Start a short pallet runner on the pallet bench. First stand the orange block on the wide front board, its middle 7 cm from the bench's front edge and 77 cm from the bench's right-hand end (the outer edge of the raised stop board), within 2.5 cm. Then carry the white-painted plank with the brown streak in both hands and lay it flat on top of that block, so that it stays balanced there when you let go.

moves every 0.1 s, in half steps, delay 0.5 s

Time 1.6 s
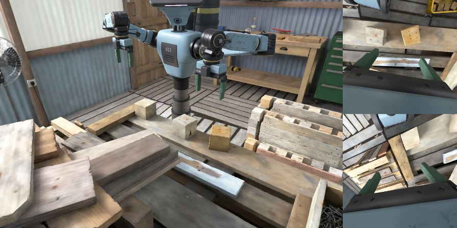C528 R443578537500600500567500425110e417536606 L541590462500600500567500426110e604549499

hold
L503500499500506500500
L508498497500514500500
L515496496500528500500
L522496495500544500500e510520502
L528496493500554500500e514508509
L531494490500558500500e516482518
L531492490500560500500e515460525
L530492492500562500500e515464525
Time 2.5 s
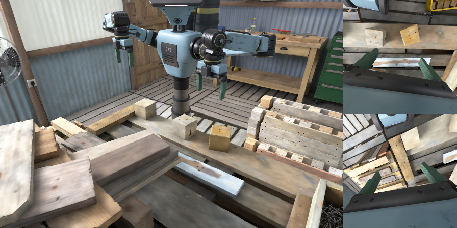C528 R442578537500600500567500425110e417536606 L542590462500600500563500423110e605550499

L530492492500560500500e514486518
L530494492500558500500e514500513
L525496494498548499500
L517496497498532499500
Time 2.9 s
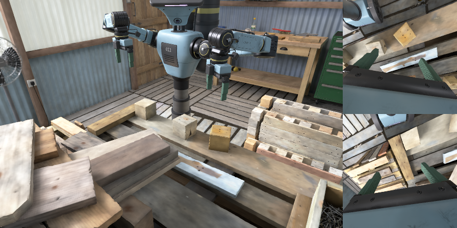C528 R443578537500600500567500425110e417536606 L547589460500600500530500405110e607551501

L508498497500518500500
hold
hold
hold
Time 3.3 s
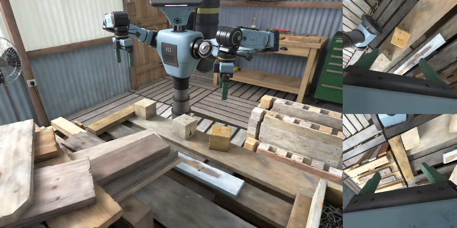C528 R443578537500600500567500425110e417536606 L554587458500600500481500402110e610547505

hold
R500504500 L500502500
R500512500e500512500 L500512500e500512500
R500524500e500526500 L500524500e500526500
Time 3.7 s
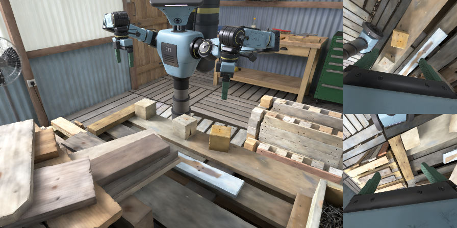C528 R443578537500600500567500425110e417536606 L556587458500600500470500405110e611547506

R500536500e500538500 L500536500e500538500
R500546500e500542500 L500546500e502542501
R500552500e498546499 L500552500e502544501
R500546500e498544499 L500546500e502540501
R500540500e500540500 L500542500e502538501
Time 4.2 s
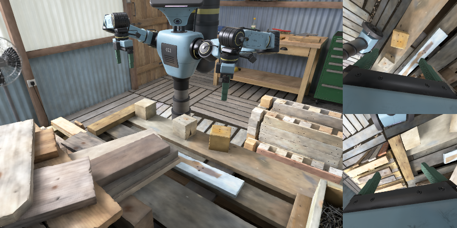C528 R443580537500600500567500425110e417537606 L556589458500600500470500405110e611548506

R500540500e500540500 L500540500e500540500
R500538500e500540500 L500538500e500540500
R500538500e500538500 L500538500e500540500
R500538500e500538500 L500538500e500538500
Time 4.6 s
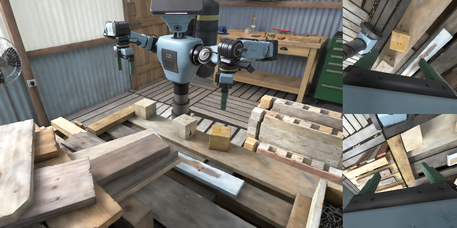C528 R443590537500600500567500425110e416546606 L556599458500600500470500405110e611557506

R500538500e500538500 L500538500e500538500
R500536500e502538501 L500536500e500538500
R500542500e500542500 L500542500e500542500
R500540500e500542500 L502540501e500542500
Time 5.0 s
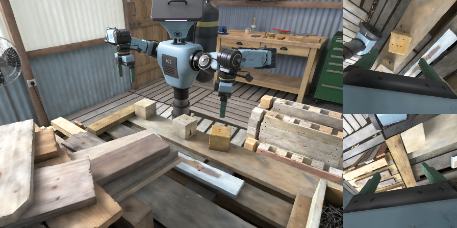C528 R442599537500600500567500425110e416554606 L556608458500600500470500405110e611565506

R500540500e500540500 L500540500e500540500
R500540500e500538500 L500540500e500540500
R500538500e500538500 L500538500e500538500
R500528500e502534501 L500528500e498536499
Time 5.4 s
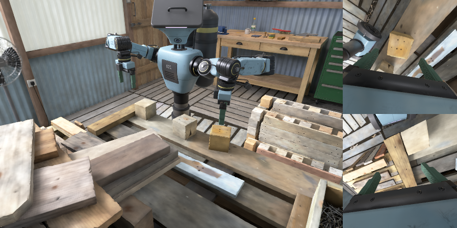C528 R442606537500600500567500425110e416563606 L556615458500600500470500405110e611574506

R500518500e504524500 L500516500e498528499
hold
hold
R500500500 L500502500
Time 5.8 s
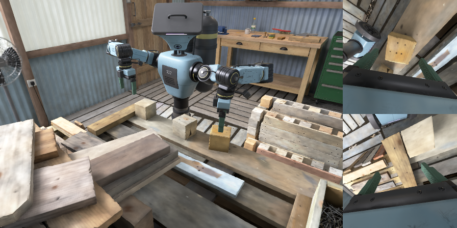C528 R442616537500600500567500425110e416572606 L556625458500600500470500405110e612583506

hold
hold
L500510500
L500524500
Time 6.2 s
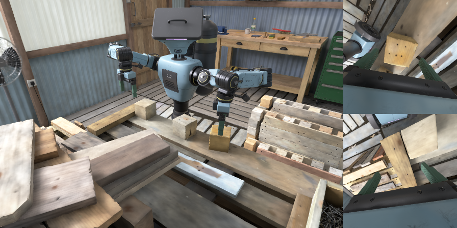C528 R443619537500600500567500425110e417577606 L556628458500600500470500405110e611588506

L500542500
L498556499
L498556499
L501548498
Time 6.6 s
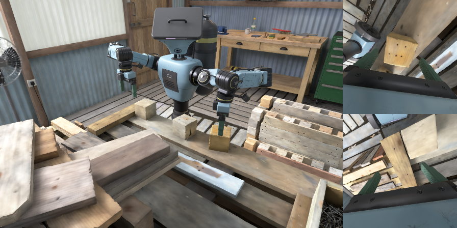C528 R443619537500600500567500425110e417577606 L556628458500600500470500405110e611588506

L501532498
L500518500
hold
hold
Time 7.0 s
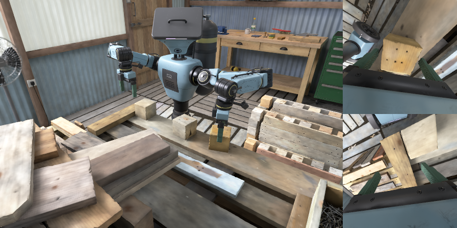C528 R443619537500600500567500425110e417577606 L556637458500600500470500405110e612589506

hold
L500500500500500500460
L500500500500500500460
L500500500500500500460
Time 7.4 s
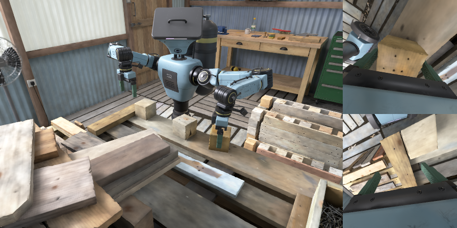C528 R443619537500600500567500425110e417577606 L555644458500600500470500405110e612590507

L500500500500500500460
L500500500500500500490
L500500500500500500490
L500500500500500500490
hold
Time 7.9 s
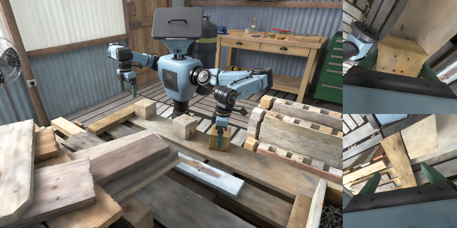C528 R442619537500600500567500425110e417577606 L555644458500600500470500405093e613590507

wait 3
L504496495
L509490491500502500500
L519484482500508500500
L530480474498512499500
L545478461498514499500
L553478452500518500500
L562484443500524500500
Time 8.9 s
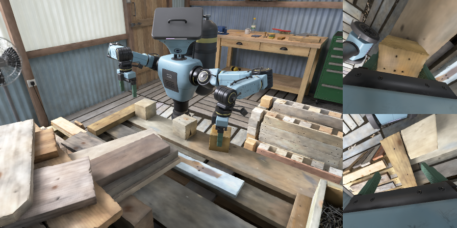C528 R442619537500600500567500425110e417577606 L556644457500600500470500405086e613590507

L569490437498526499500
L566496438498524499500
L559500444498522499500
L548504454498520499500
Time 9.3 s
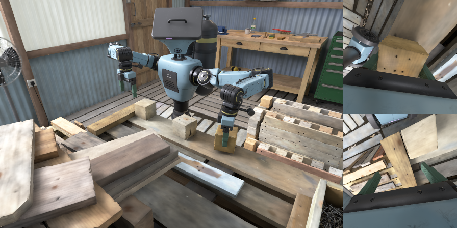C528 R443619537500600500567500425110e417577606 L561641453500600500464500407086e613589507

L538504467498514499500
L524502478500508500500e488520488
L513502486500506500500e491510491
hold
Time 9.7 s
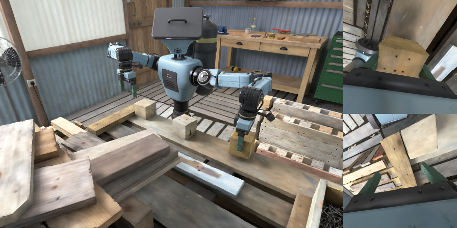C528 R443619537500600500567500425110e417577606 L576638438500600500446500416086e611594504

hold
hold
hold
L500502500
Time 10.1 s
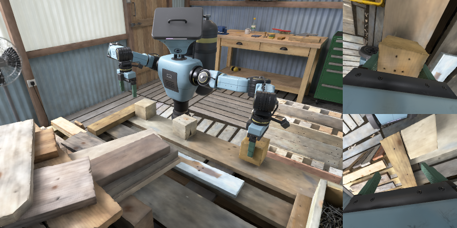C528 R443619537500600500567500425110e417577606 L584639430499600500438500422086e608599500

L499508502
L497514501
L497516501
L497514501
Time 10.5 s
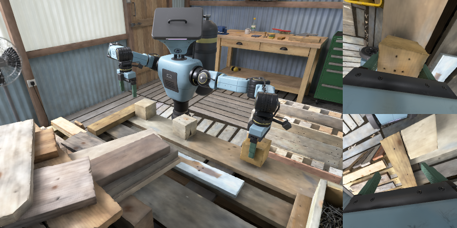C528 R443619537500600500567500425110e417577606 L585640430500600500436500423086e607600500

L500510500500500500524
hold
hold
hold
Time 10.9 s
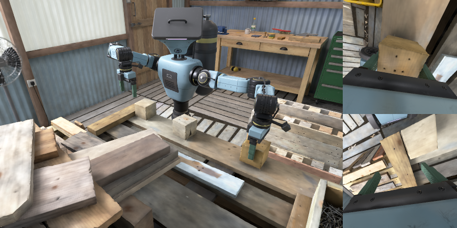C528 R443619537500600500567500425110e417577606 L584642430500600500436500423086e608600500

L499502502
hold
L500500500
hold
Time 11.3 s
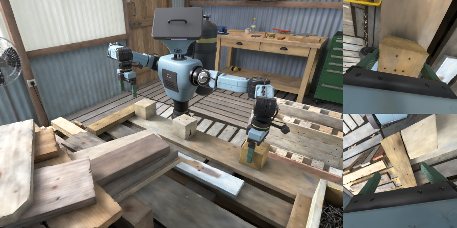C528 R443619537500600500567500425110e417577606 L584644430500600500436500423103e608599500

hold
R504500495499504497500 L499484502
R510500489501508494500 L497466501e494492495
R513502482500514491500 L494446499498500499500e492472498
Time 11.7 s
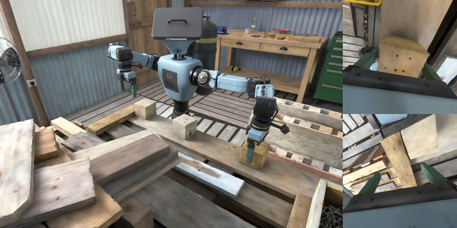C528 R443619537500600500567500425110e417577606 L584644430500600500436500423110e608599500

R515502476499518488500 L489432499499500497500e486444502
R522502473499522484500 L479424497497500496500e477426502
R533504458498532475500 L459424489493500490500e463426498
R541506444497542468500 L439436480487498485500e451428492
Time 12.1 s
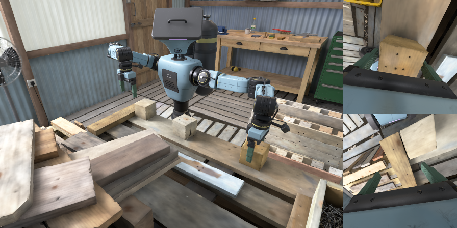C528 R443619537501600500566499425110e417577606 L584643430500600500436500423110e608599500

R545508433496548465500 L418468468483498479500
R548508430497552463500 L405500458481498475500
R550506426495552463500 L402530450481498475500
R551506424495552463500 L406548447483498479500
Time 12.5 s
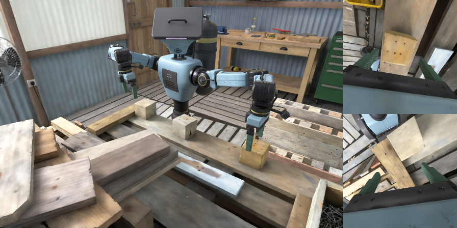C528 R447619531512599498552492415110e419578602 L582628430502600498437500422110e605589500

R549506424495550463500 L410558447484500482500
R550508422495550463500 L416564448487500485500
R548508421497552463500 L426568455490500489500
R549510419497552463500 L441566461492500494500
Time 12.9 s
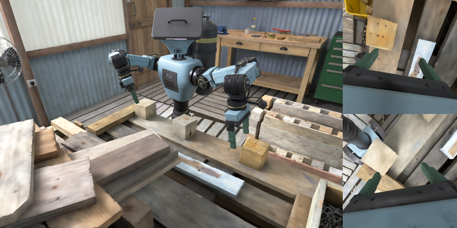C528 R457621516535593487514481403110e422584595 L564622422519597486438501421110e590575497

R547514418495550463500 L464552474
R549520419495548464500 L483534485
R544526424497544470500 L494514493
R542532429497538474500
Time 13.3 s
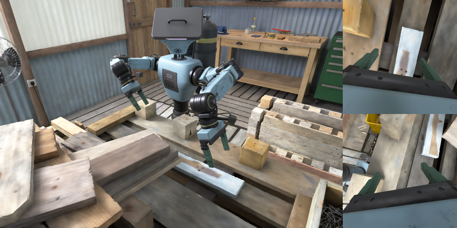C528 R466622502550582470477479405110e426591590 L547633413531592478439501421110e567575489

R532534442498528481500
R525532456497518488500
R515526472498510495500
R509520485499504497500
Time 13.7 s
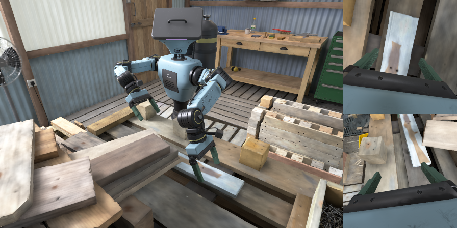C528 R478626482555564446436491424110e431598584 L538645407534591475439500421110e555582486

hold
hold
hold
hold
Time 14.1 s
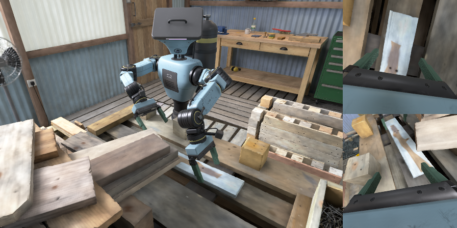C528 R484633470552557436422500437110e439604579 L538645407533591474439500421110e555583485

L500500500500500500486
L503504504
L506506505
L508506506
L505506504
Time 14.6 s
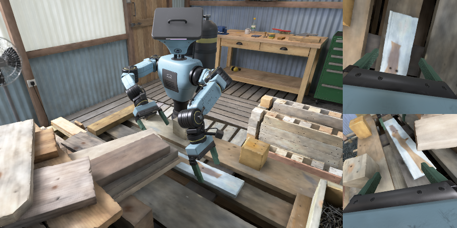C528 R485635469551556435421500438110e441606578 L538645407533591474439500421110e555583485

L502508501
L500510500
L500512500
L500510500
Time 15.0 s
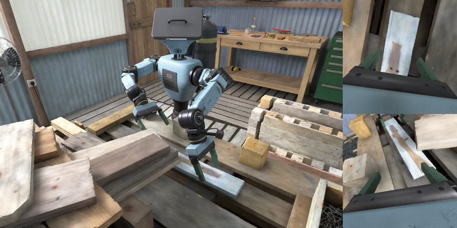C528 R484635469551556435421500438110e441606578 L539645407533591474439500421096e556582486

L500510500
L500510500
L500510500
L500510500
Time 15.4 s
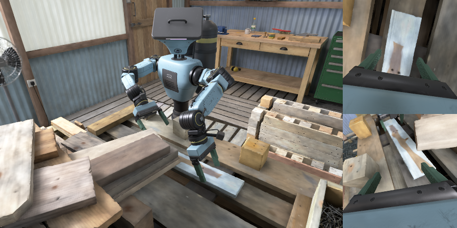C528 R484635469551556435421500438110e441606578 L539647408533591474439500421096e557583485

L500510500
L500510500
L500510500
L500510500
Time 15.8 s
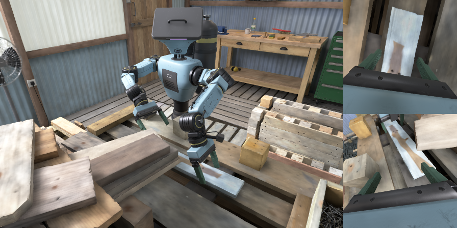C528 R484635469551556435421500438110e441606578 L540649408533591474439500421096e557583485

L500500500
hold
hold
hold
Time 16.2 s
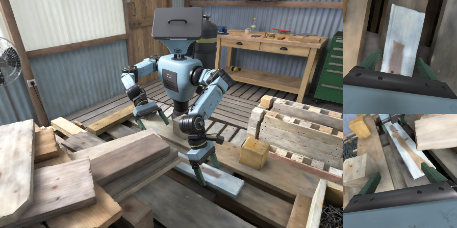C528 R484635469551556435421500438110e441606578 L540651408533591474439500421096e557584485

hold
hold
hold
L500498500500500500460
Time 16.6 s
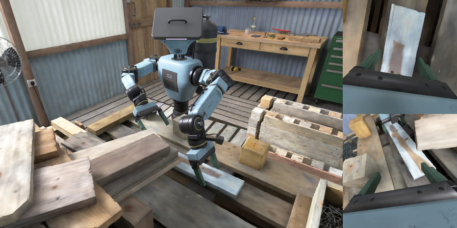C528 R484635469551556435421500438110e441606578 L539651408534591475439500421096e557584485

L500498500500500500460
L500498500500500500460
L498498499500500500490
L498498499500500500490
L500498500500500500490
hold
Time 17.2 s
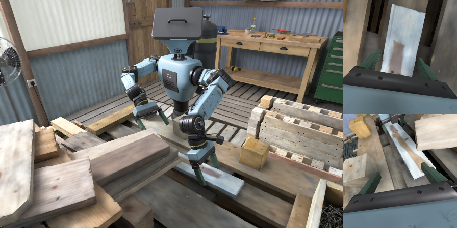C528 R484635469551556435421500438110e441606578 L540651408533591474439500421092e557584485

hold
hold
hold
hold
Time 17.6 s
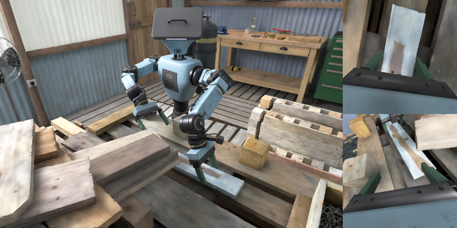C528 R484635469551556435421500438110e441606578 L540651408533591474439500421081e557584485

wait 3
L498498499500502500500
L496498498500506500500
R500504500 L494498499500510500500
R500510500 L493498501500514500500
R500520500 L489498499500520500500
R500526500 L487498499500522500500
R500528500 L487498499500520500500
R499526502 L489498499500518500500
R499520502 L493498501502512501500
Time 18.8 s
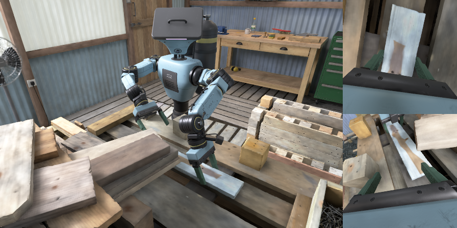C528 R484635469551556435421500438110e441606578 L539651407533591473436500423081e557584485

R500514500 L495498502502508501500
R500516500
R502520501
R500520500
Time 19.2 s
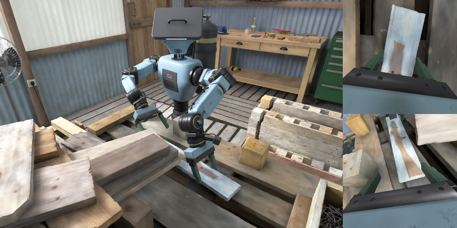C528 R484640469551556435421500438110e441609578 L536651407529590468426500433081e559583485

R500514500
R500508500
hold
hold
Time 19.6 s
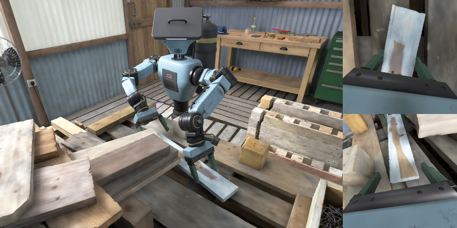C528 R484644469551556435421500438110e441611578 L535651407526590467421500438081e560582486

hold
R500500500
R498504499
R499508497
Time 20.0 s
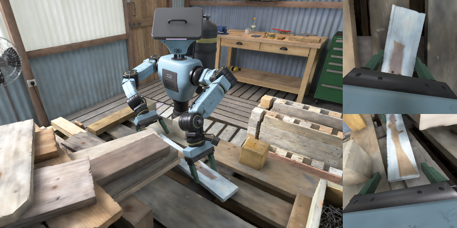C528 R484647469551556435421500438110e441613578 L535651407526591467421500438081e560582486

R499510497
R499508497
R499508497
R499508497
R500500500 L500500500
hold
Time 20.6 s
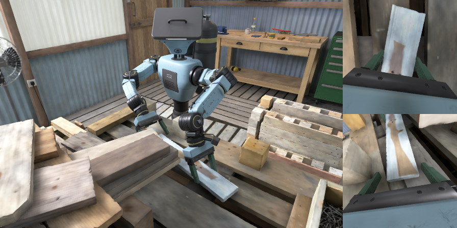C528 R484649469551556435421500438110e442614577 L535651407526591467421500438081e560582486

hold
hold
hold
hold
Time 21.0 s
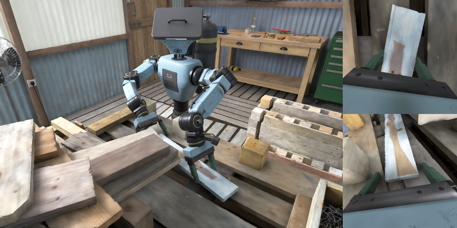C528 R484650468551556435421500438110e443615577 L535651407526591467421500438081e560582486

R501498498
R501496498500498500460
R500498500500498500460
R499500502500500500460
R500500500500500500460
R500500500500500500460
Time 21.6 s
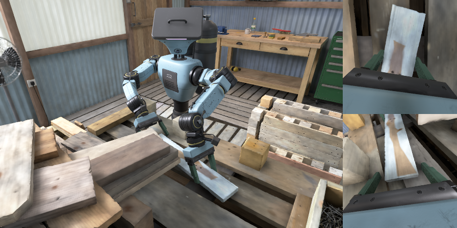C528 R484650468551556435421500438110e443615577 L535651407526591467421500438081e560583486

R504498502500500500490
R502498501500500500490
R502498501500498500490
hold
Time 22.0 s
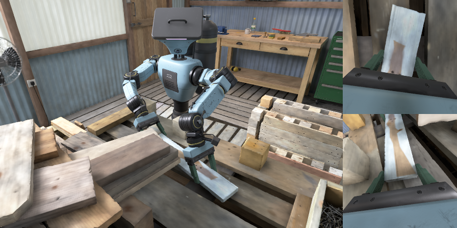C528 R484649468551556435422500438081e443615577 L535651407526591467421500439081e560583486

R502500501
hold
hold
hold
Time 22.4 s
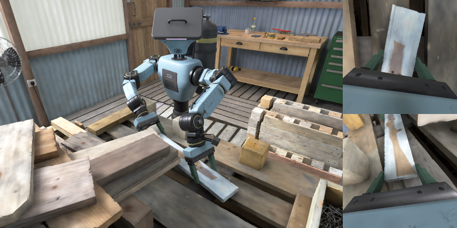C528 R484649468551556435421500438081e443615577 L535651407526591467421500438081e560583486

hold
Re502512501
hold
R502496501e504518502 L499496502
R502490501e502506501 L499490502
R504480502 L501478503
R506468505 L505464504
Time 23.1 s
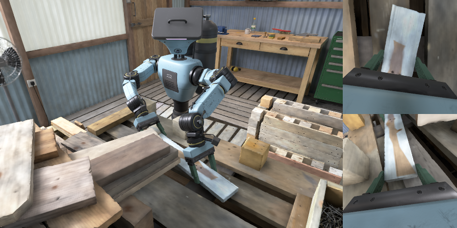C528 R484649468551556435421500438081e443615577 L535651407526591467421500438081e560583486

R510454507 L507450508
R515442511 L515438511
R522434515 L519432516
R528432520 L528430520
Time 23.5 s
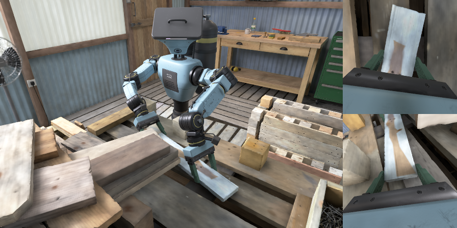C528 R484649468551557435421500438081e443617577 L535650407526591467421500438081e560582486

R536436521 L538434522500498500500
R544442523497496496500 L550438526
R552450526495496496500 L558446527
R558456527491496491500 L564454528502498501500
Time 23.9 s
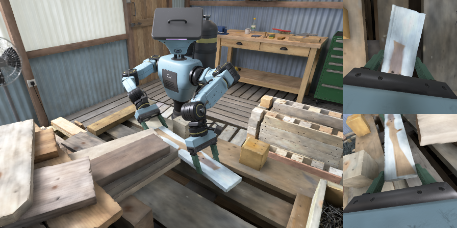C528 R486637470551556435421500438081e441611578 L538639409526591467421500439081e564578487

R563462525486496487500 L571464527502496501500
R567470522483496485500 L577474525
R569476521481496484500 L582482523
R572484520480496482500 L585490522501498498500e566522524
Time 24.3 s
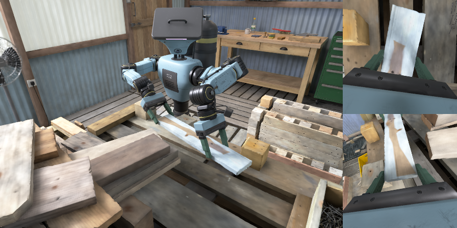C528 R495624474551556435422500438081e440602579 L546625414527590466421500438081e573572492

R570494520482496483500 L584498519501498498500e561528524
R565502517485496484500e514498493 L578506517502498501500e556536522
R563506516486496487500e510546487 L576512513502498501500e552540520
R559514515488498488500e510582483 L573520510e548540520
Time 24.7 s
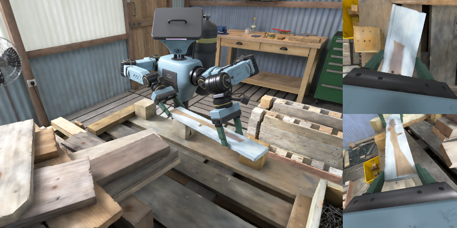C528 R507618478555547431422499437081e439596580 L559619418527590466422500437081e588572497

R555520515492498489500e516588485 L570528511e543536520
R545522512494498493500e518570489 L560530508e536522523
R533522509 L547528502
R519518507 L533522500
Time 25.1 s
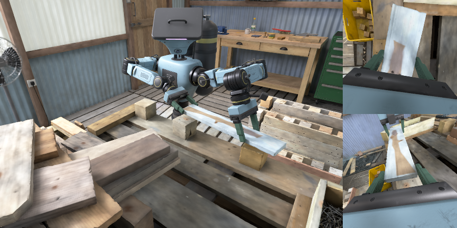C528 R525617482561532427423499436081e443593579 L577618423527591467423500436081e601578502

R507514503 L522516499499500497500
R499508502 L512508497
R495502502
hold
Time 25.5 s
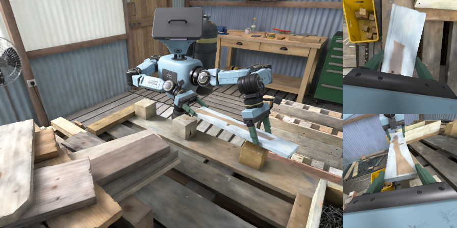C528 R537621484562525426424499435081e447608575 L589623426527591468423500436081e611585507

L506500496498500499500
hold
hold
R495502502 L507502494
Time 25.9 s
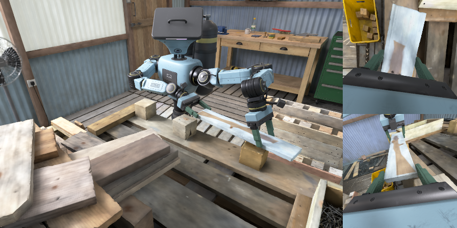C528 R540624484563525426424500435081e450613574 L591626426527591468423500436081e613585509

R495504502 L507508494
R492506503 L506510496
R492504503 L504512495
R493504501 L505510494
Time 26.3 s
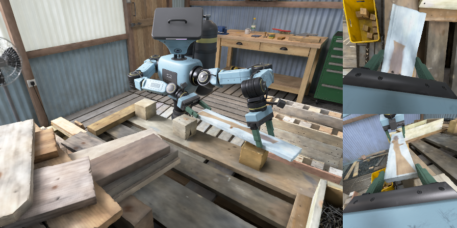C528 R540624484563525426424500435081e450613574 L591627426527591468423500436081e613585509

R495506502 L507512494
R495508502 L507512494
R492508503 L507510494
R493508501 L507510494
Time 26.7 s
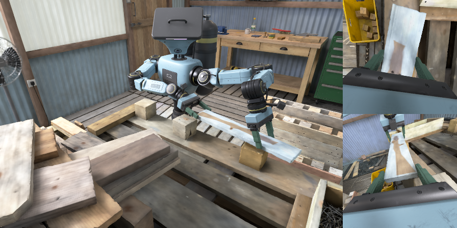C528 R540626484563526426424500435081e450614574 L591628426527591469423500436081e613585509

R493508501 L507510494
R500500500500500500500 L500498500500500500500
hold
hold
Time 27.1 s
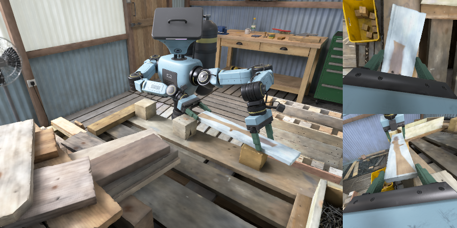C528 R540627484563526426424500435081e450615574 L591631426526591469423500436081e613586509

L499498502
hold
R500500500
hold
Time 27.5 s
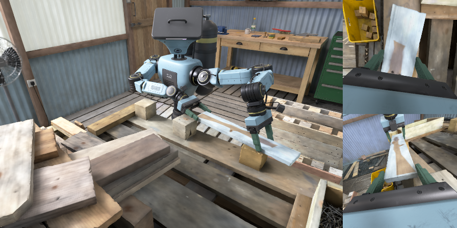C528 R540628484563525426424500435081e450617574 L591631426526591468423500436081e613586509

L499500502
R500502500502500501529
hold
R500500500
hold
R499498502 L500500500
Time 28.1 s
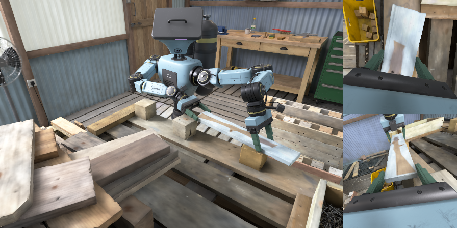C528 R540628484563525426424500435081e450617574 L591631426526591469423500436081e613586509

R496496505 L504500497
R492490507 L508500493
R489482515 L513500486502498501500
R482472520 L517500483502494501500
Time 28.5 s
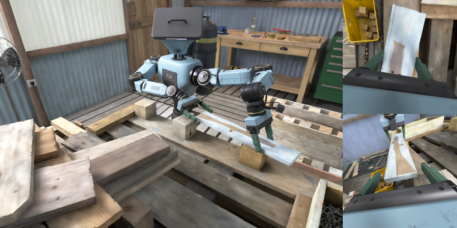C528 R540628484563526426424500435110e450616574 L591631426526591469423500436081e613586509

R474460528 L518500480500492500500
R471450535e457468517 L522500477500490500500
R469446538e457462517 L524500476500488500500
R470448537 L523500475500488500500
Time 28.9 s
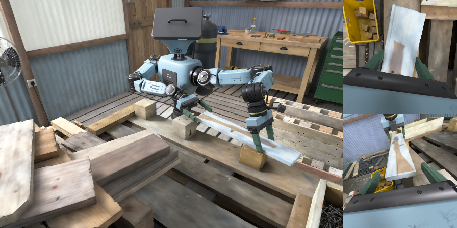C528 R539626485563526426424500435110e449616575 L592631425526591469423500436081e613586509

R475454530 L519500478500490500500
R481464522 L517500483500492500500e486516482
R486476516 L511500490500494500500e492514489
R491486509 L507500494
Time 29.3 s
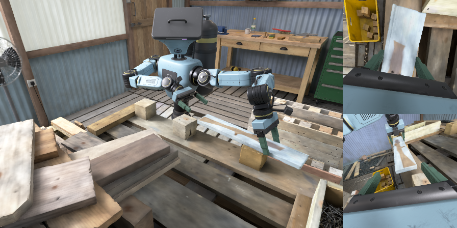C528 R534619491563525426424500435110e442612577 L596631421528591470427500432081e611589505

hold
R500498500
hold
R500500500
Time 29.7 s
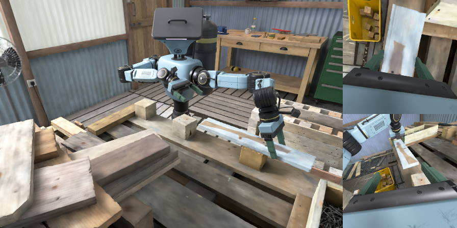C528 R529609498563525426424500435110e435605581 L601631416530591473433500426081e608593501

L500502500500500500529
hold
hold
hold
L500498500
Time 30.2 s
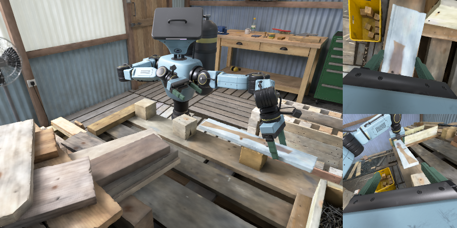C528 R527607499563525426424500435110e433604582 L602631416531591473434500425081e607594501

L497492501
L496482503
L497468507
L500456513
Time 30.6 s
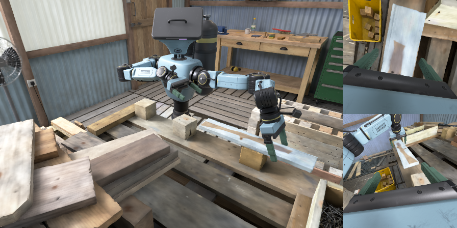C528 R528607499563525426424500435110e433604582 L602631416531591473434500425110e607594501

L502442523
L505432531
L506438534
L508450530
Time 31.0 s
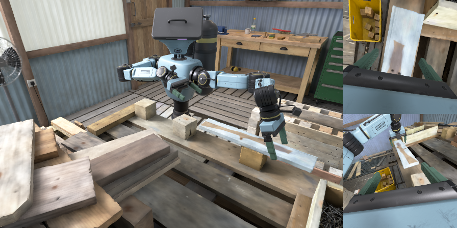C528 R528607499563525426424500435110e433604582 L601629416531591473434500425110e607593501

L508464521
L506478516
hold
L502498501
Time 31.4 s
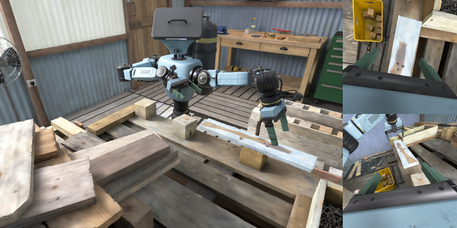C528 R528607499563525426424500435110e433604582 L602616421531591473434500425110e608588503

hold
hold
hold
hold
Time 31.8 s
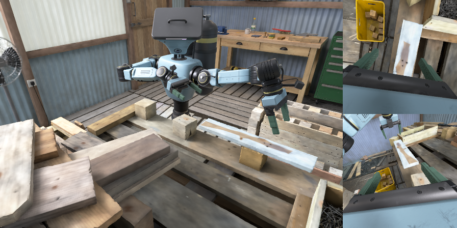C528 R527607499563525426424500435110e433604582 L603609425531591473434500425110e610585506

hold
hold
hold
hold
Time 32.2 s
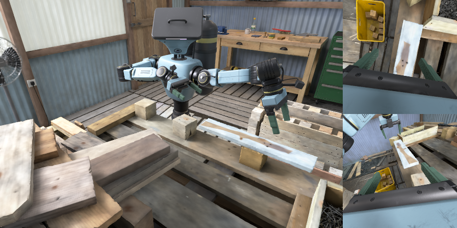C528 R528607499563525426424500435110e433604582 L603609425531591473434500425110e610585506

hold
hold
hold
hold
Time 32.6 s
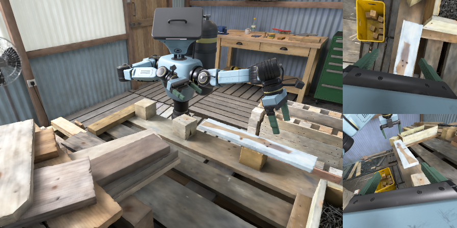C528 R528607499563525426424500435110e433604582 L604609425531591473434500425110e610585506

hold
hold
hold
hold
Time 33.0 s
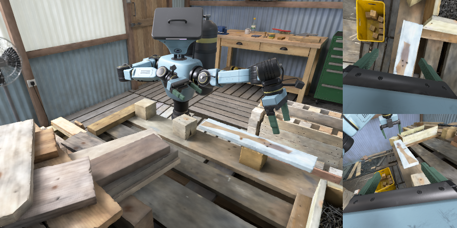C528 R528607499563525426424500435110e433604582 L604609425531591473434500425110e610585506

done
